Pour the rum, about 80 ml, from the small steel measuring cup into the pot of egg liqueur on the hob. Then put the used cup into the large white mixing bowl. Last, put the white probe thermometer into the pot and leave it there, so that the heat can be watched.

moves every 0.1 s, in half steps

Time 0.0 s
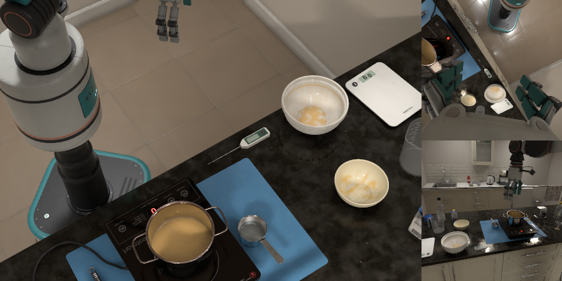C555 R472767526500600500521500598120e360691571

R498498499
R501502494
R505508485
R514516467500494500500
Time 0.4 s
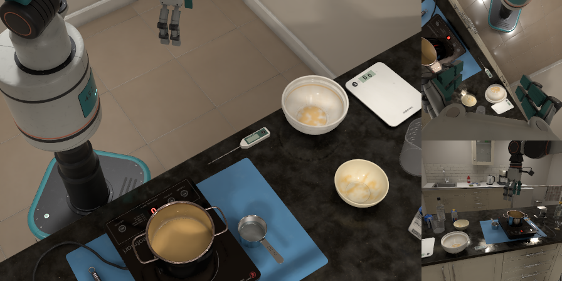C555 R473769524500600500521500598120e362691571

R525528450500486500500
R536540433502474501500
R544546421502458501500
R548550417502444501500
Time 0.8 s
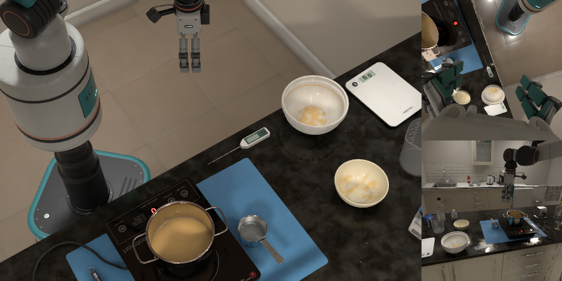C555 R483779508499600502495498600120e376692564

R550552418502438501496
R552554419500438500500
R552554419501438498485
R551554420503436499500
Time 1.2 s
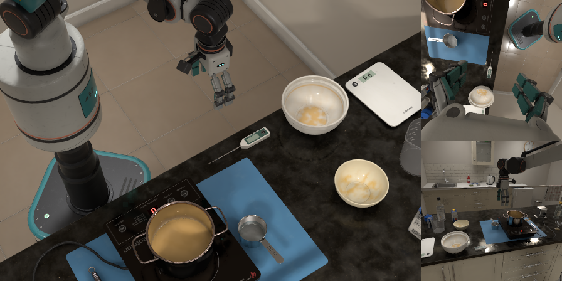C555 R495792489497600503448496585105e395697551

R551556420503436499486
R552558423503436499500
R550558427503436499488
R548560430504436497500
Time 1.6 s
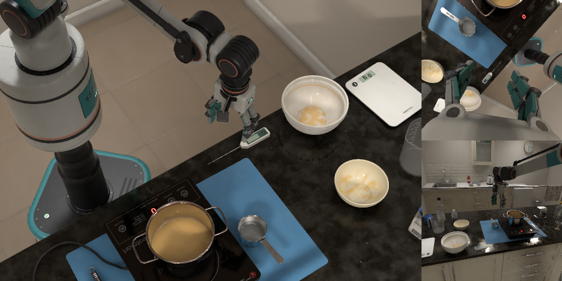C555 R507806472495600505413493549085e412707537

R545560431504438496500
R542560434504438496500
R539562439503436495500
R536564442503436495500
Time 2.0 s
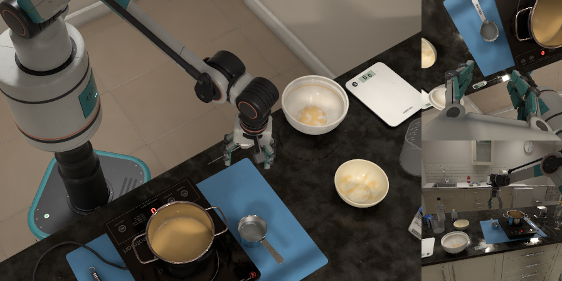C555 R516820457495600507400495502085e425722524

R530562444504436496500
R527566446504438496500
R523572449504438496500
R513582451504450496500
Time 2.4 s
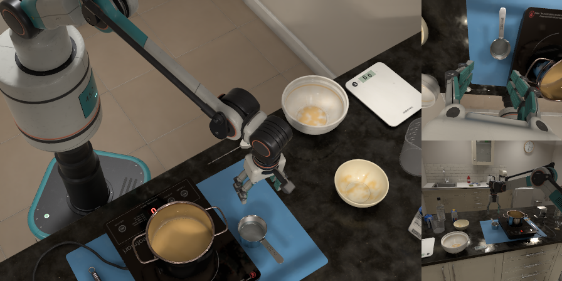C555 R522837444494599509410498456085e434739514

R505594449502468496500
R496594458499484497500
R486584471
R481562484
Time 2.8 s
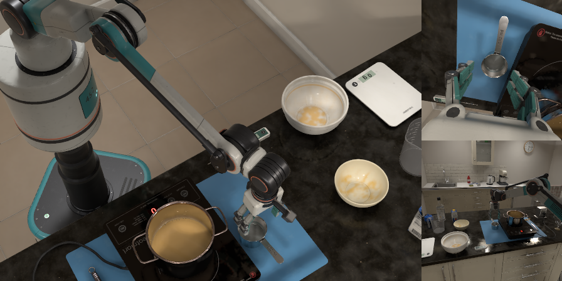C555 R521857435494599509416500446085e438755506

R484538492
R489516499
R495502502500500500500
hold
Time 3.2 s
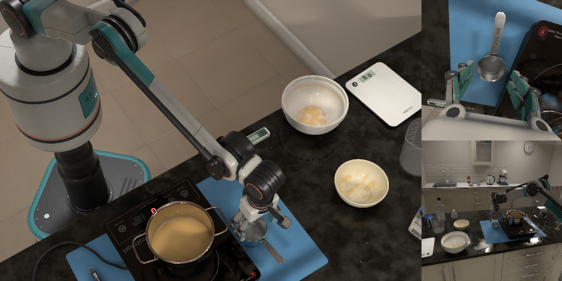C555 R519861435494599509416500446085e438757504

R499496502
hold
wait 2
R497492505
hold
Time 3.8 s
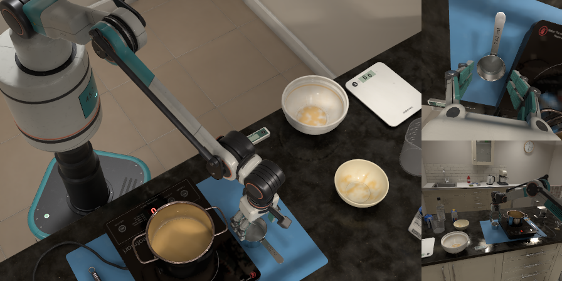C555 R519861435494599509416500446085e438757504

hold
hold
R499504502
R500510504
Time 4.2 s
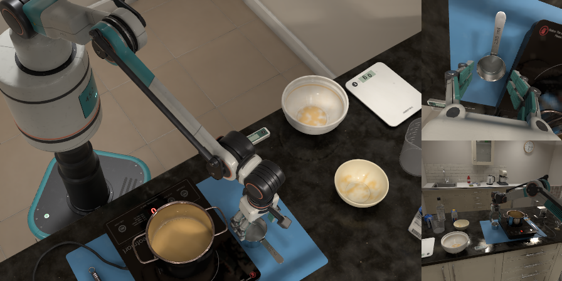C555 R519862435494599509416500446085e438757504

R499518506
R497524505
R498522504
R498520504
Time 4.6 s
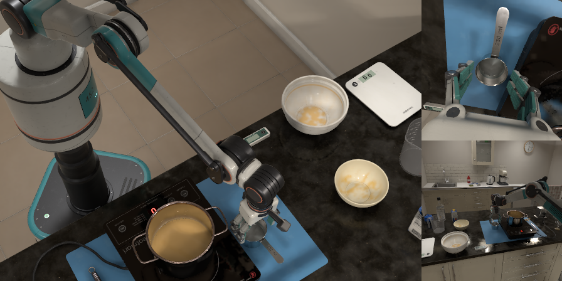C555 R519868435494599509416500446085e439759504

R497518505
R497516505
R498514504
R498510504
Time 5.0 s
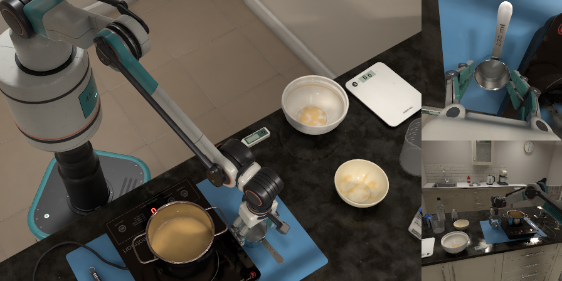C555 R519872436494599509416500446084e440762504

R496504503
hold
hold
hold
R499500502
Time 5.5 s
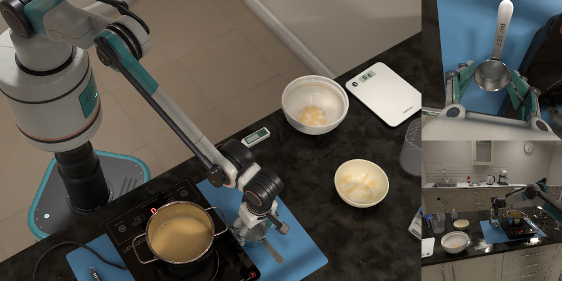C555 R519872436494599509416500446084e440762503

R498502504500500500481
R496502503
hold
hold
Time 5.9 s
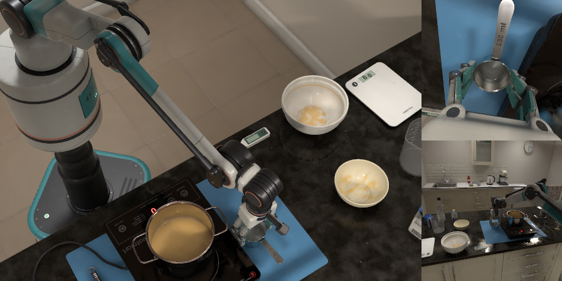C555 R519873436494599509416500446077e440763503

hold
hold
hold
hold
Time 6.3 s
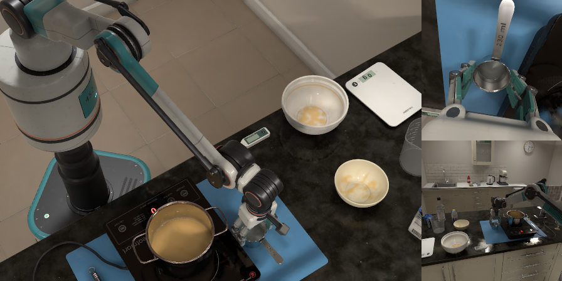C555 R519873436494599509416500446077e440763503

R501488503
R503476504
R506460505
R508442506
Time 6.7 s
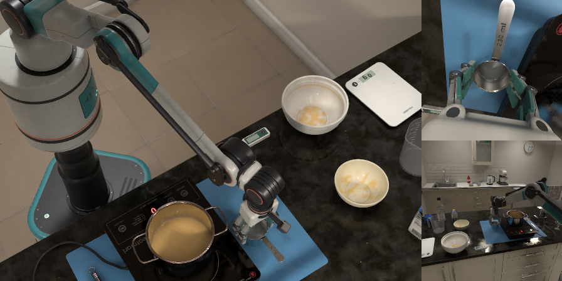C555 R520869436494599509416500446077e440760504

R510422507
R510406507
R509398504500504500500
R503396499500510500500
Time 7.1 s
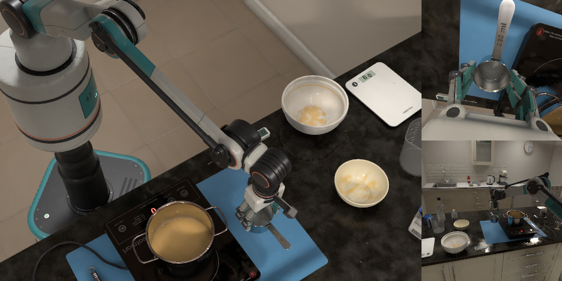C555 R522850437494599509415500447077e438752507

R490398493500520500500
R476402486499528497500
R458416477499532497500
R439432470498534499500
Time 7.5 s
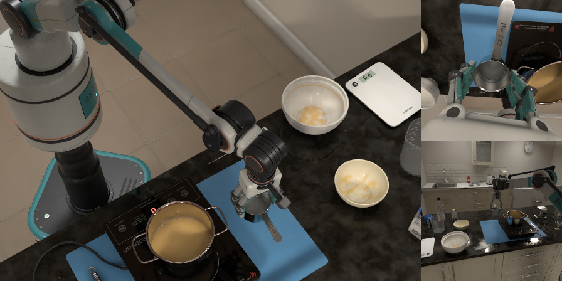C555 R518829433497599510406500465077e432742508

R427450462492532498500
R425466458486528497500
R420480458479526498500
R419488457474526498500
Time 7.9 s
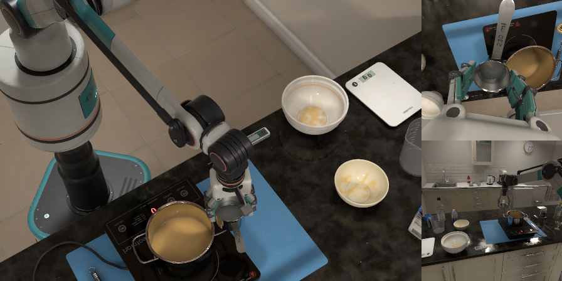C555 R501822424500600500401500487077e421729510

R417496456474524498500
R414500453475524501500
R418506455477522502500
R424510460477518502500
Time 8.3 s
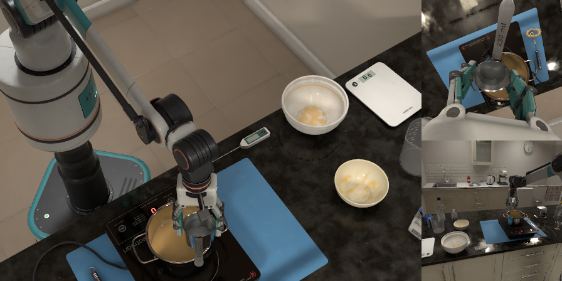C555 R483823413499598482400500506077e412720513

R438510467479512503500
R452508476483506503500
R466508483
R479504489496500503500
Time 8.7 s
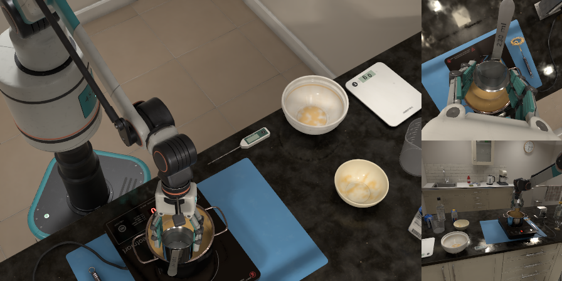C555 R472826407497595470401500512077e408718513

R490500497497500501500
R496498503
hold
hold
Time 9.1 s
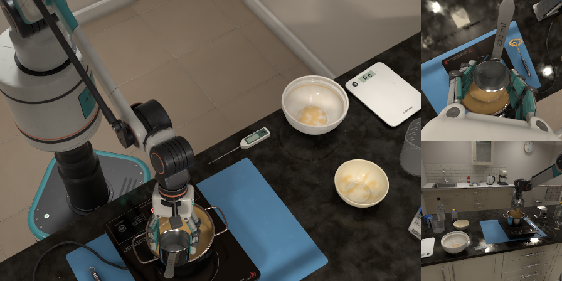C555 R470827406496595469401500512077e408718513

hold
hold
hold
hold
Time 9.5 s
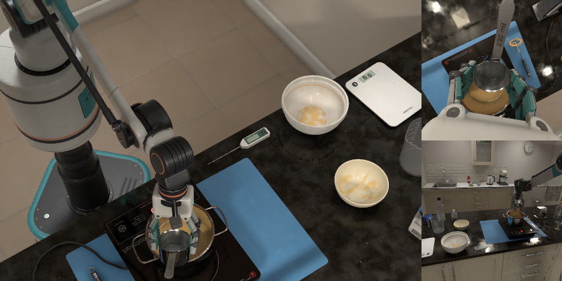C555 R470827406496595469401500512077e408718513

hold
hold
hold
hold
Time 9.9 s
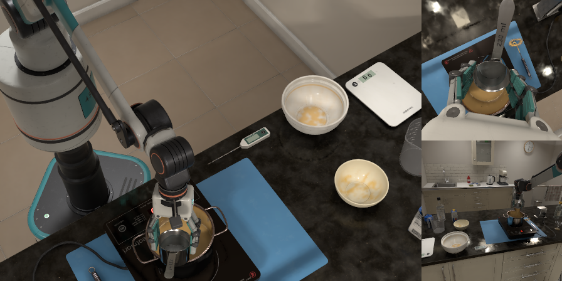C555 R471827406496595469401500512077e408718513

hold
hold
hold
hold
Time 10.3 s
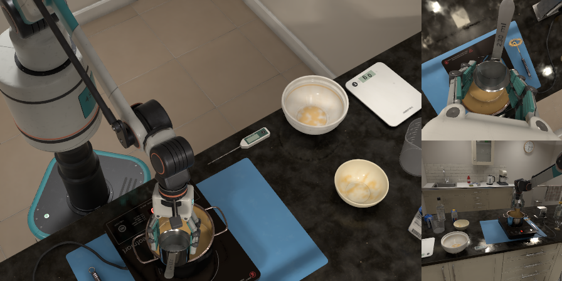C555 R471827406496595469401500512077e408718513

hold
R498494504496500500500
R500494504490500502500
R499492506483500503500
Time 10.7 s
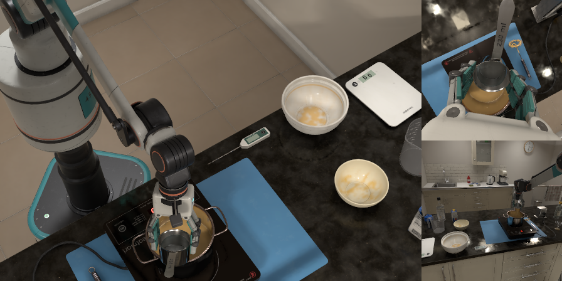C555 R471826406496594466401500512077e408717514

R498492508476500504500
R498492508474500503500
R499494506477500502500
R499496506479500503500
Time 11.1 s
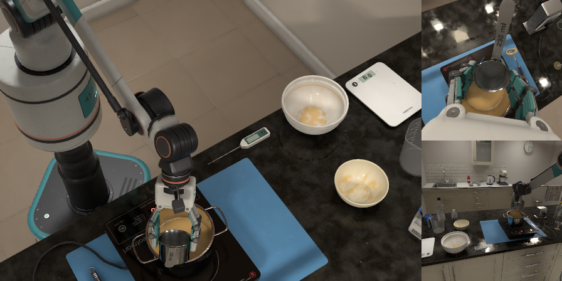C555 R471826407494586450401500512077e408714518

R499496506480500504500
R498496508481500502500
R497496510481500502500
R499496511481500502500
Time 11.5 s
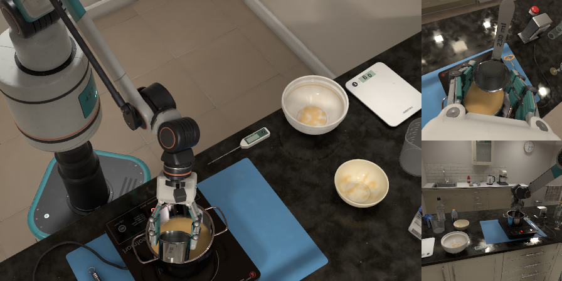C555 R471826408493578438401500512077e409713521

R502498510481500502500
R499500511483500503500
R499500511481500502500
R499502511481500502500
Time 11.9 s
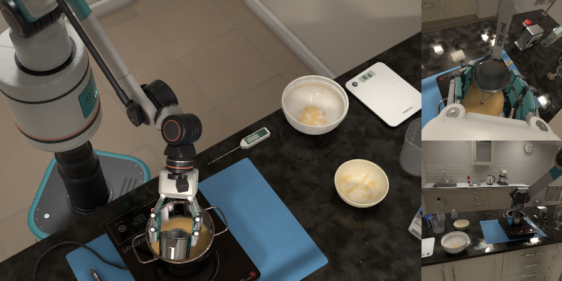C555 R471826410492568427401500511077e412714522

R499502511480500504500
R499502511479500503500
R500502513477500502500
R500502513474500503500
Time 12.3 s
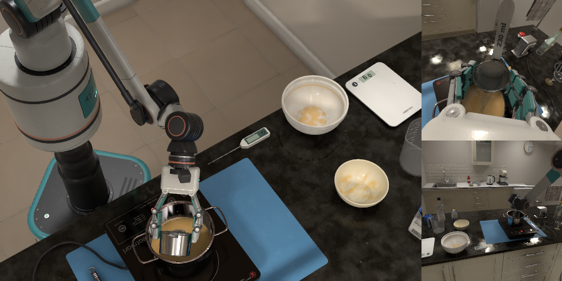C555 R471828412491555417401500511077e416716522

R500500513473500505500
R499496515471500504500
R499492515470502503500
R500492518467502504500
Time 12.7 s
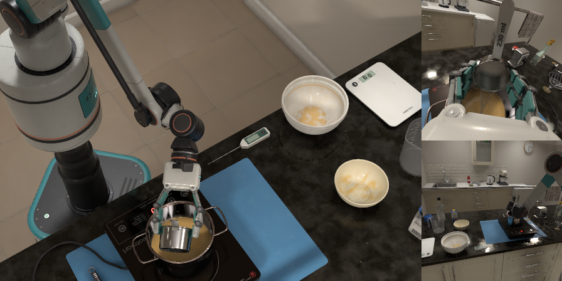C555 R471828414489535407401500511077e422722521

R500492518467500504500
R501492516467500504500
R501492516467500504500
R499490515469500505500
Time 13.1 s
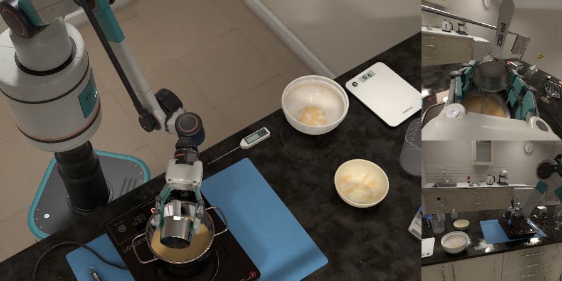C555 R472827418489510401401500511077e430731518

R498490513471502504500
R499492511479502501500
R499494506487500500500
R498494504
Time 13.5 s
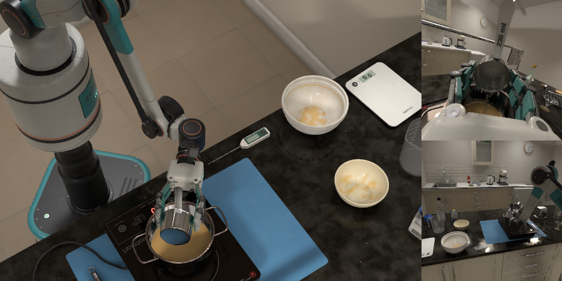C555 R472826419489494401401500511077e435738516

hold
R498496504
hold
hold
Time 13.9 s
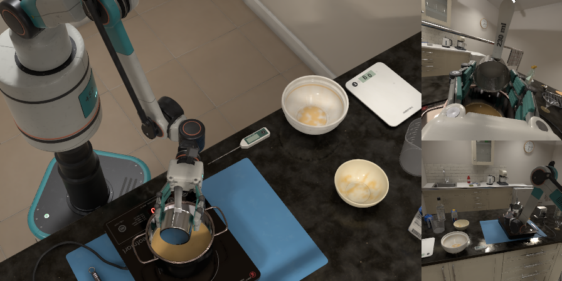C555 R472825420489493401401500511077e435738516

hold
hold
hold
hold
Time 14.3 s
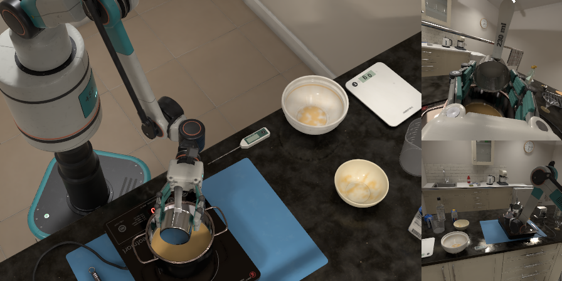C555 R472825420489493401401500511077e435738516

hold
hold
hold
hold
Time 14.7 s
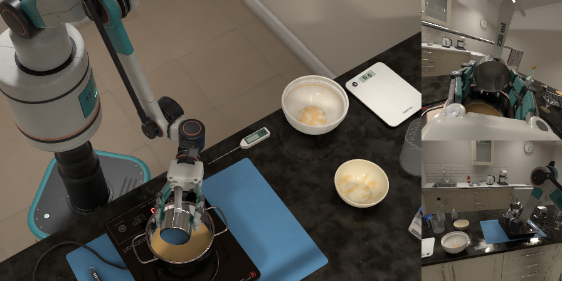C555 R472825420489493401401500511077e435738516

hold
hold
R499494502504500496500
R499492502512500490500
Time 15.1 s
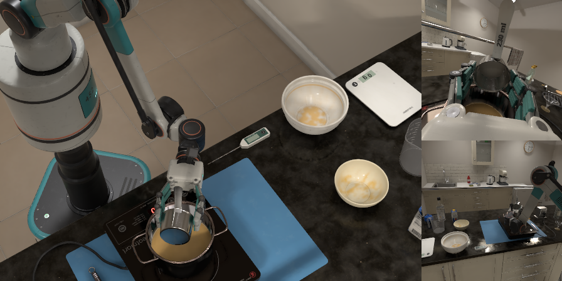C555 R472825419489495401401501511077e435737516

R498490504526500484500
R499490506538498478500
R503488513545496478500
R511486519549496478500
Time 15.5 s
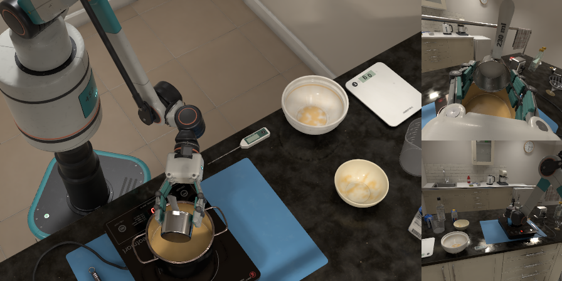C555 R473824420490518402401511512077e425723523

R522486531554496482500
R534488544556496486500
R549490563555494489500
R565492581553492493500
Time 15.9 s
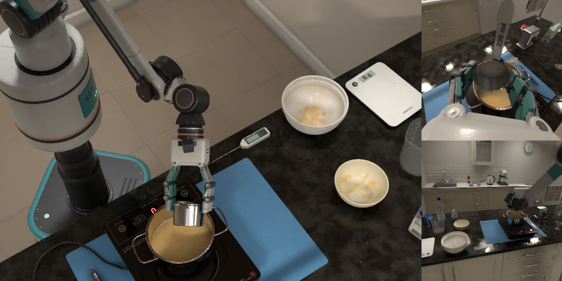C555 R481822430497561421403518517077e413709533

R576494594547492496500
R580496596540492500500
R581498598535492502500
R581500598528494503500
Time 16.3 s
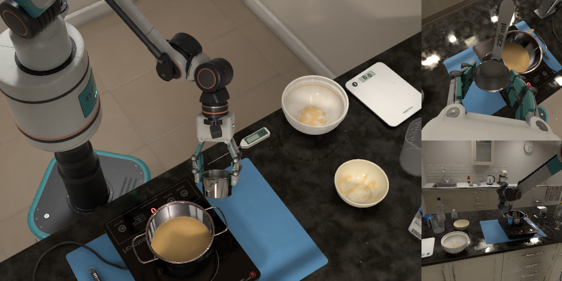C555 R498822451501583444402513517077e413707539

R579500597523494503500
R580502596521494502500
R580504596519496503500
R580504596516496504500
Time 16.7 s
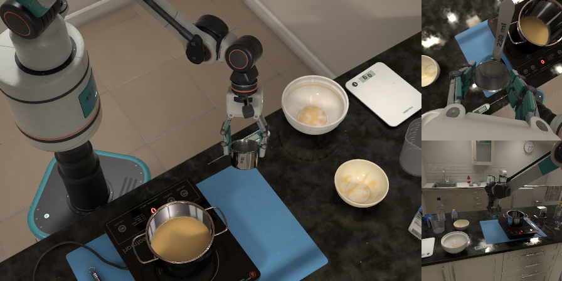C555 R516823472501591459401508515077e420710543

R580506596514496503500
R580508596513496502500
R580510596511496501500
R581510594509498500500
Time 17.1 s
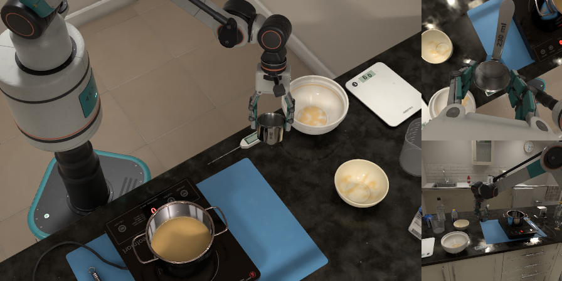C555 R534825493500595468401504512077e430716548

R581512594508498502500
R579516593506498501500
R579520593504498500500
R577524592504498500500
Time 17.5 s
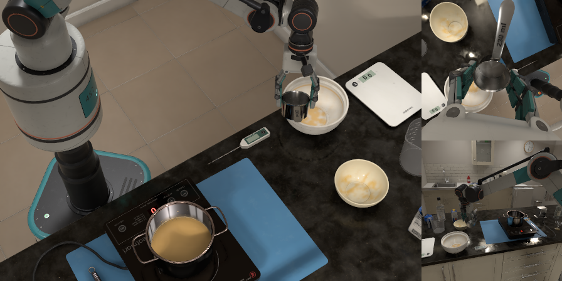C555 R553828514499596473401502511077e442726554

R573530588
R566538578
R550546561
R533546541
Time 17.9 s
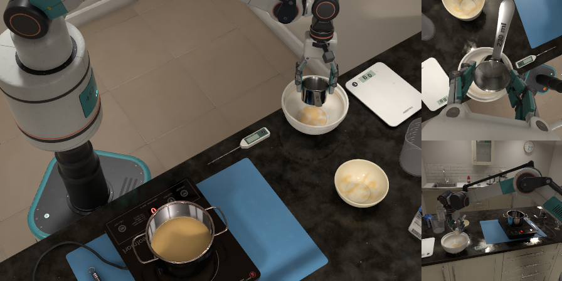C555 R568837532499596474401502511077e453739560

R515536519
R504524504
R498510499
hold
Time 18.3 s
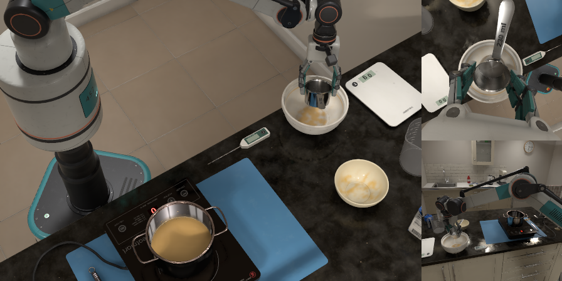C555 R570844535499597474401502511077e456743561

hold
hold
hold
hold
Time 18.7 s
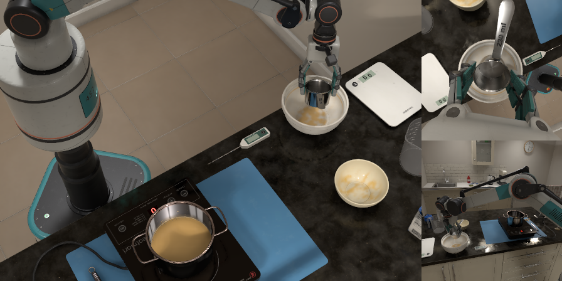C555 R570844535499597474401502511077e456744561

R496498494
hold
hold
hold
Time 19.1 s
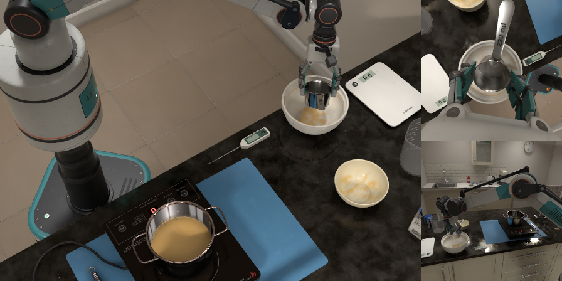C555 R570844534499597474401502511077e456744561

R497502496
R497512496
R497528496
R497542496
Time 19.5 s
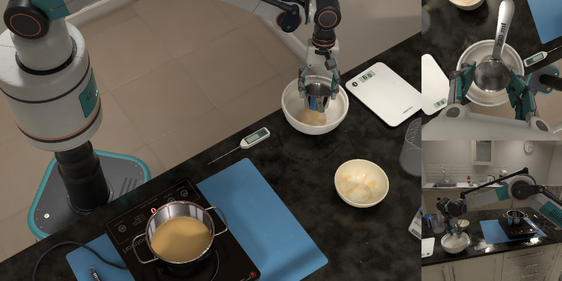C555 R570848534499597474401502511077e457745560

R497554496
R497560496
R496554498
R496544498
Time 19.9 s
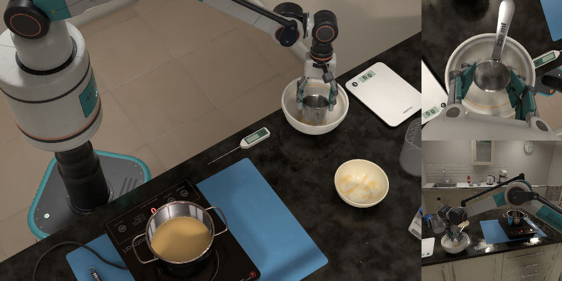C555 R570861533499597474401502511077e460752560

R498532499
R498522499
R498514499
R496510498
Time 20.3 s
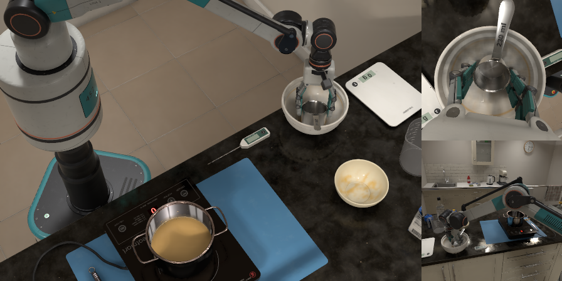C555 R570867533499597474401502511077e462756560

R496506498
R498502499
hold
R498498499
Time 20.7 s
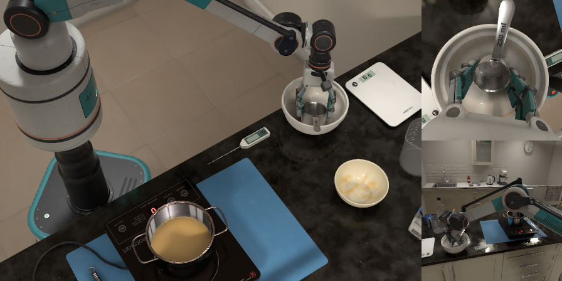C555 R570869533499597474401502511077e462757560

hold
hold
R498498499501500498515
hold
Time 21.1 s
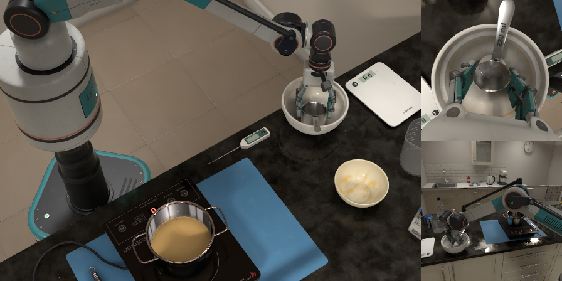C555 R570869533499597474401502511077e462756560

R496498498500500500500
hold
hold
hold
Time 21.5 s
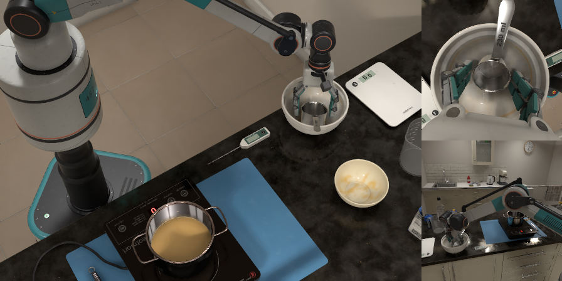C555 R570869533500597474401502511092e462756560

hold
hold
hold
hold
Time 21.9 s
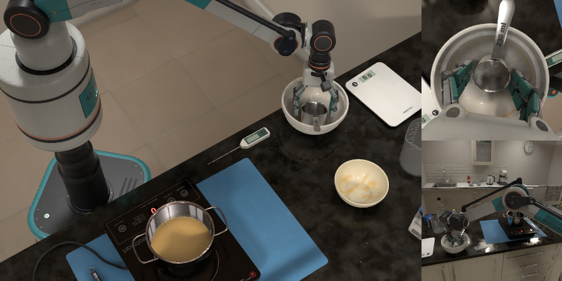C555 R570869533500597474401502511092e462756560

hold
hold
R498486499
R497470501
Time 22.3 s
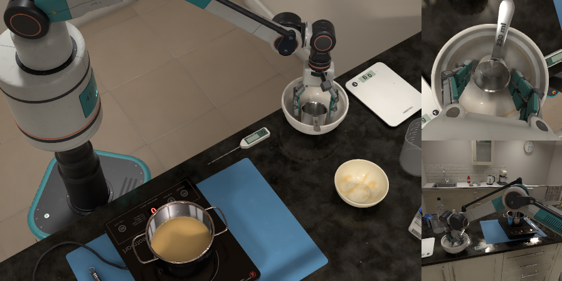C555 R570869533500597474401502511092e462756560

R496446504
R490426506503504499490
R475414501507522495500
R456414489513542493471
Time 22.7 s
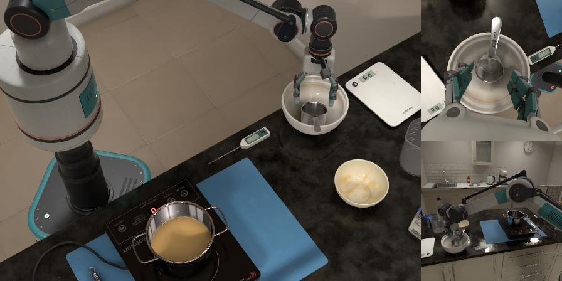C555 R567854535499597476402504518082e457745560

R433430478515554492500
R414454466516558490485
R404480459515554492500
R401502457513548496500
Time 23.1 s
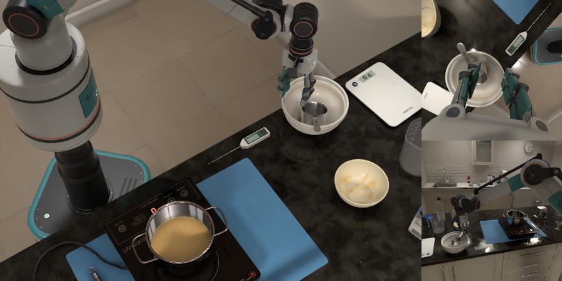C555 R550843528499599488418506557056e445728555

R403520456513544496500
R409536459513542497500
R419554462512536499500
R429568467509528500500
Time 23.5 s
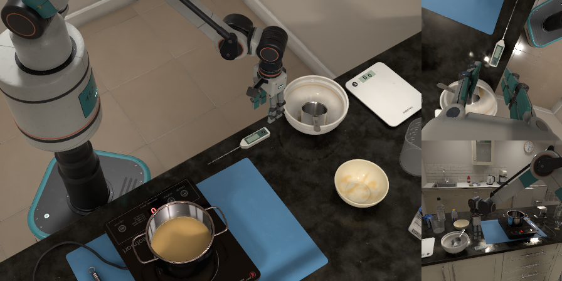C555 R530851519500600498440502580056e438722548

R449574477504516500500
R470570485
R485550495
R492530498
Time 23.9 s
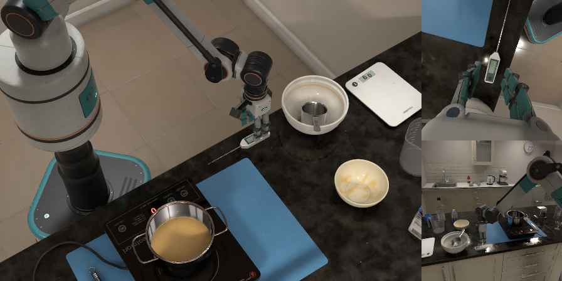C555 R523866516501600500446500584056e441727543

R496512500
R498502499
hold
hold
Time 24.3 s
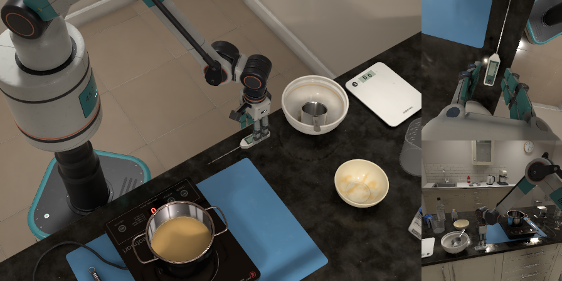C555 R523868516500600500446500584056e442729543

hold
hold
hold
R498496504
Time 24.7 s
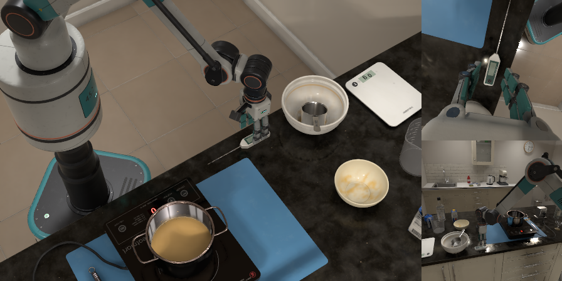C555 R523868516500600500446500584056e442729543

hold
hold
R498498499
hold
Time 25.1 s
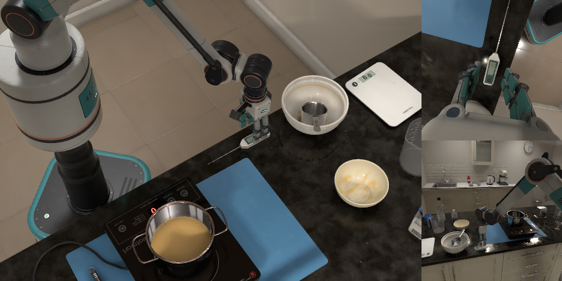C555 R523868516500600500446500584056e442729543

R498502499
R497512501
R497526501
R498542499
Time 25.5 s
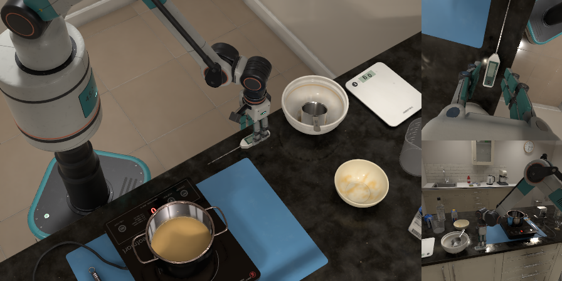C555 R523872516500600500446500584056e444731543

R498542499
R497530501
R497516501
hold
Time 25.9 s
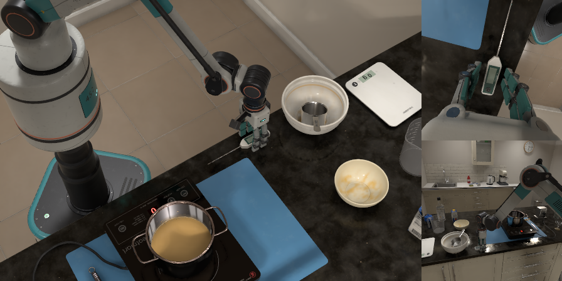C555 R523879516500600500446500584056e447736542

hold
hold
R498498499500502500464
hold
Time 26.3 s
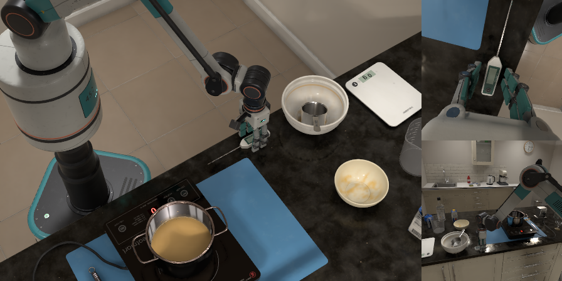C555 R523879516500600500447500585056e447736541

hold
R497496501
hold
hold
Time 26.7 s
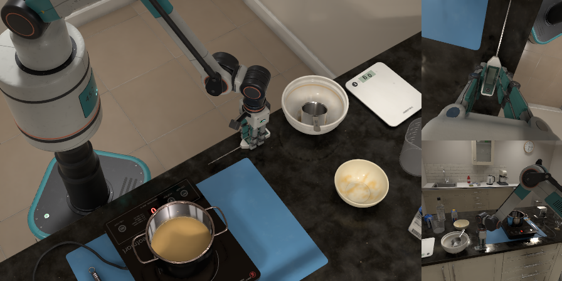C555 R523879516500600500447500585031e447736541

hold
hold
R500486500
R498470499
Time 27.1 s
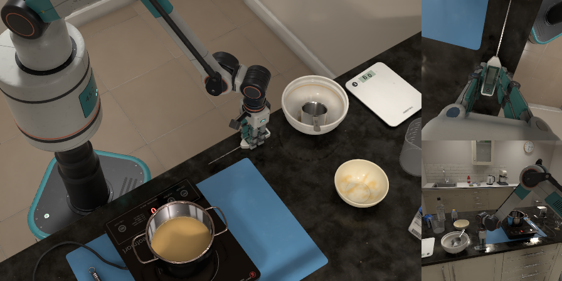C555 R523879516500600500447500585031e447735542

R496448498
R497426496
R496408491502500496500
R493398483505500494500
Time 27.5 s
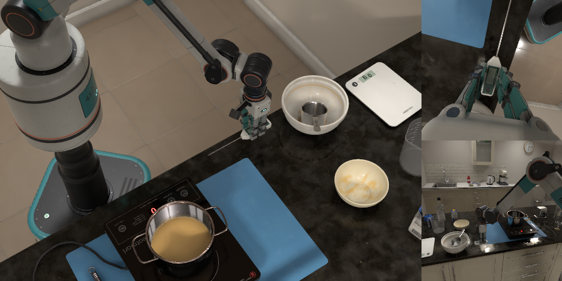C555 R522863515501600500447500585031e439726543

R487396471507500490500
R485398463508498484500
R483404454512500481500
R480408445512500481500
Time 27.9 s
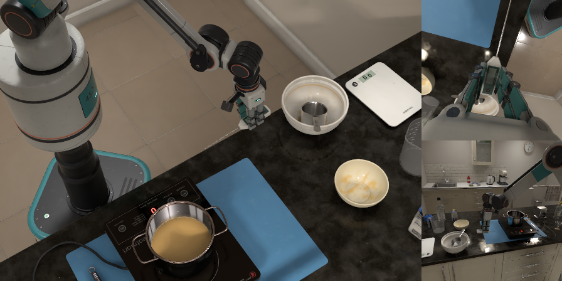C555 R520844509509599506446500584031e425713542

R477416435512500481500
R473422429512500481500
R469428422512500481500
R469436418510500480500
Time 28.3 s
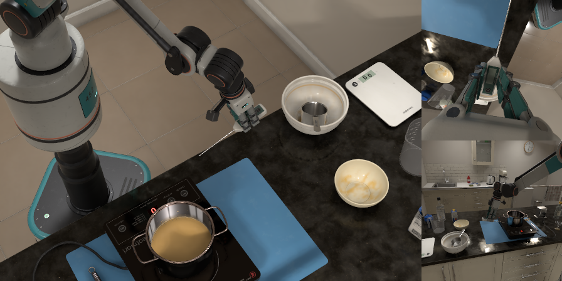C555 R514824492524596516446499584031e412707539

R467442414510500480500
R466448412512500481500
R463454408512500481500
R461460407512502481500
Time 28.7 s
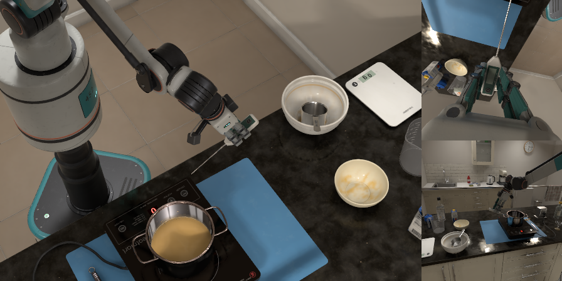C555 R507813472537589524446499584031e405706532

R460466406512500481500
R458472405510500480500
R458480405510500480500
R457492407511500483500
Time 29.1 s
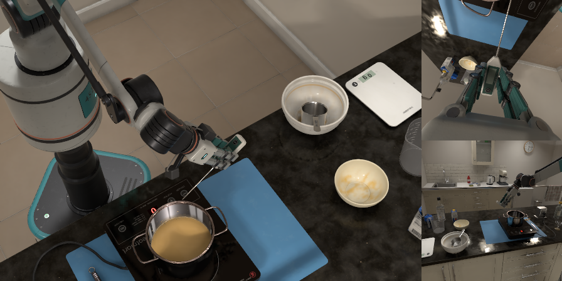C555 R498807451550581532446500584031e401710520

R459514412508500488500
R463536421
R468552439
R471558459
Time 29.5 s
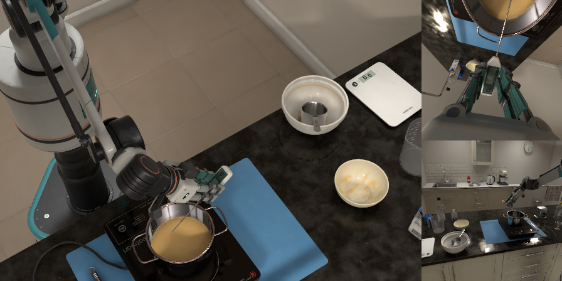C555 R490814433554576535446499584031e401719507

R473556473
R473550482
R479536489
R485522495
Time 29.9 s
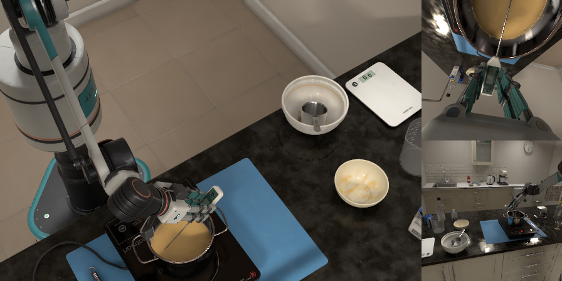C555 R485825428554577535446500584031e401725501

R493510501500500500500
R497500501
hold
hold
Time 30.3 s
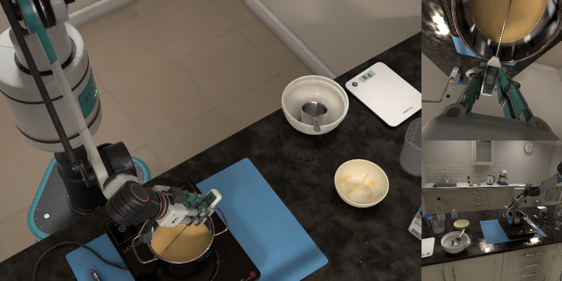C555 R484828427554576535446500584031e401726500

R498496504
hold
R499496506
hold
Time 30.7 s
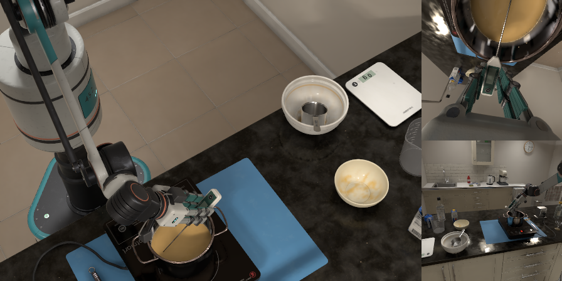C555 R484828427554576535446500584031e401726500

hold
hold
R496500503
R495506502
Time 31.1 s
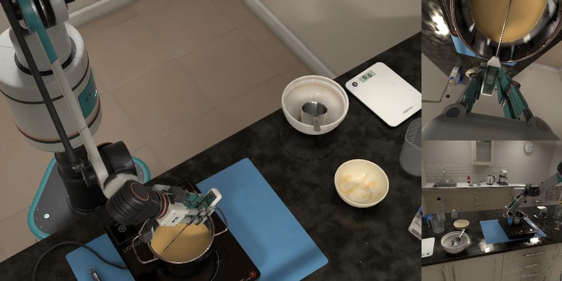C555 R484828428554576535446500584031e401726500

R494514499499500502500
R494522499
R493524501497500501500
R491524500496500503500
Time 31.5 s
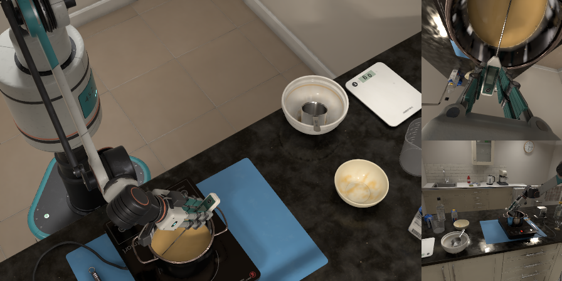C555 R483833427553577534446500584031e402728498

R492522498
R494518499498500504500
R494516499
R495512502499500502500
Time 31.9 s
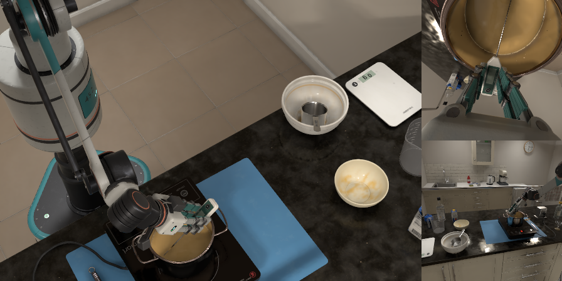C555 R482838426552579533446500584031e403730497

R495508502499500502500
R497506501
hold
hold
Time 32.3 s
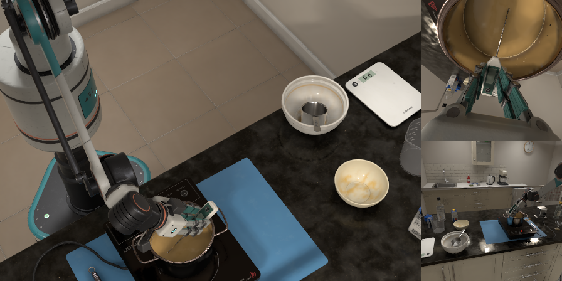C555 R481840426551579533446499584031e403731496

hold
hold
hold
R498496504497500501513
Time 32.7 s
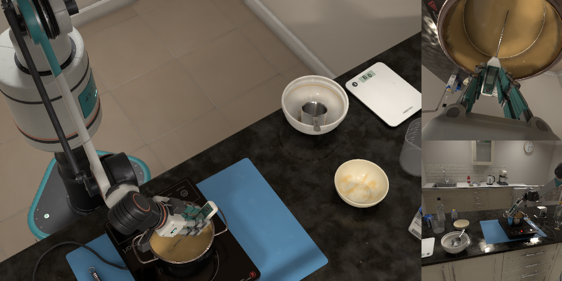C555 R481840426551579533446500584031e403731496

hold
R498496504500500500500
hold
hold
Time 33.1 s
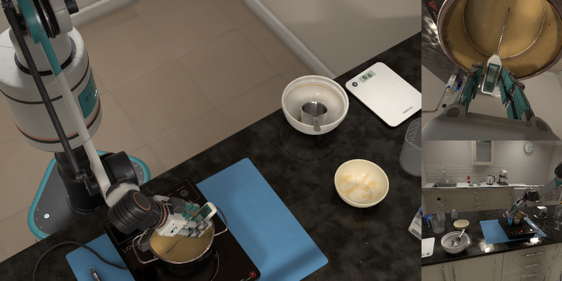C555 R481840426551580532446500584044e403730496

hold
R496494503
R494488499
R487476496
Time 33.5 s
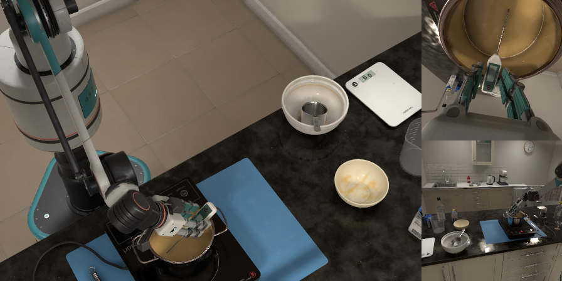C555 R481840426551580532446500584044e403730497

R480462495
R473446496500500500505
R466432501
R463422506500500500533
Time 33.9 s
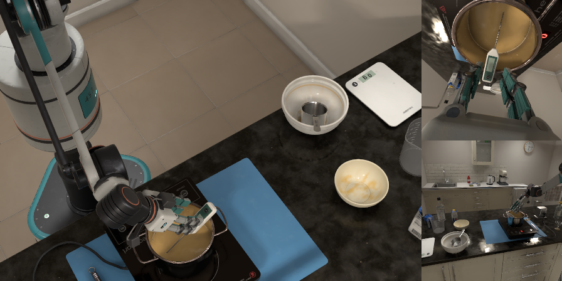C555 R475829425550580533446500584049e398724500

R464418513
R468420520500500500540
R469422527501500498528
R472428529501500498528
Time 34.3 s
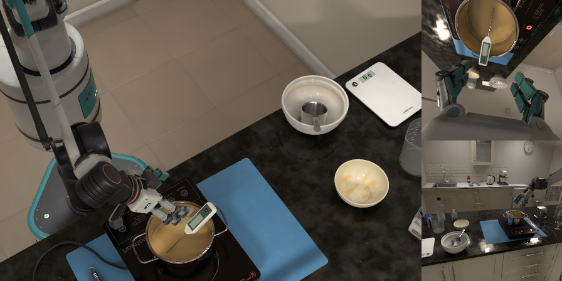C555 R468811428551580533446500584105e392714509

R478440527
R484456523500500500505
R489472517
R493482510
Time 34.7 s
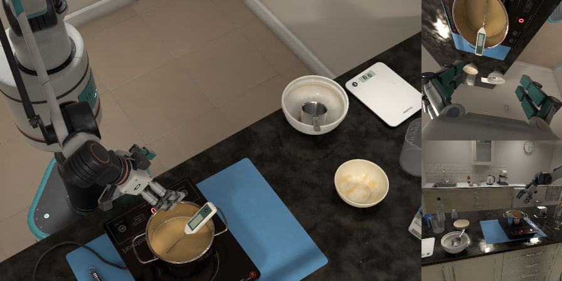C555 R465802433551580532446500584119e389709516

hold
R498496504
hold
hold
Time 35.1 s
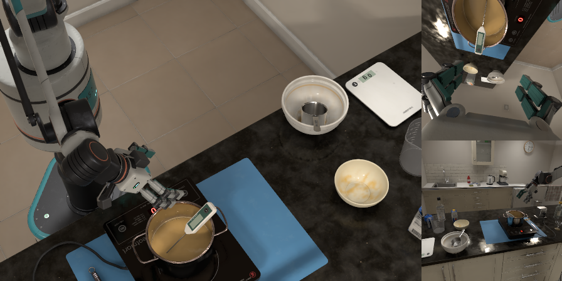C555 R464801433551580533446500584119e388708516

hold
hold
hold
hold
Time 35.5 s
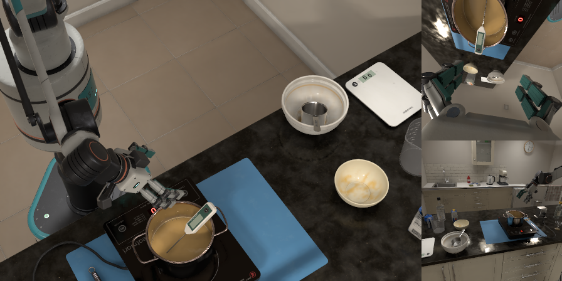C555 R464801433551580533446500584119e388708516

hold
hold
hold
hold
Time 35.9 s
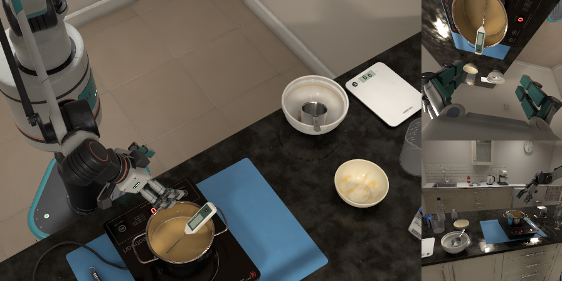C555 R464801433551580533446500584119e388708516

hold
hold
hold
hold
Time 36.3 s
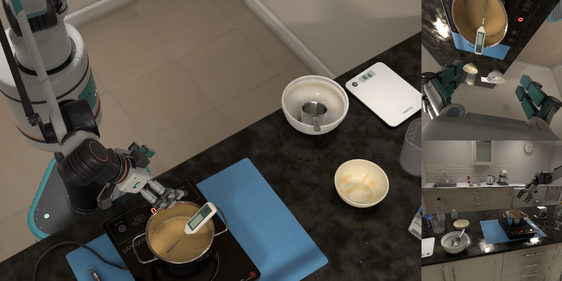C555 R464801433551580533446500584119e388708516

hold
hold
hold
hold
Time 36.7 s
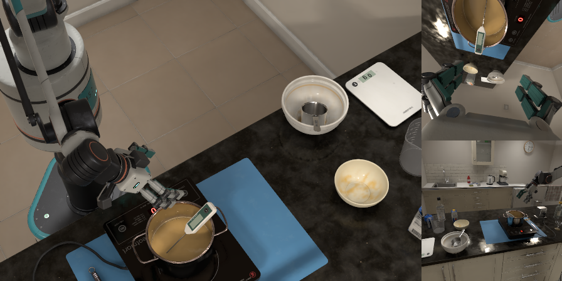C555 R464801433551580533446500584119e388708516

hold
hold
hold
hold
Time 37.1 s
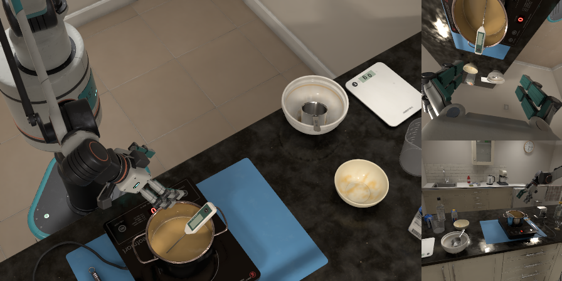C555 R464801433551580533446500584119e388708516

done
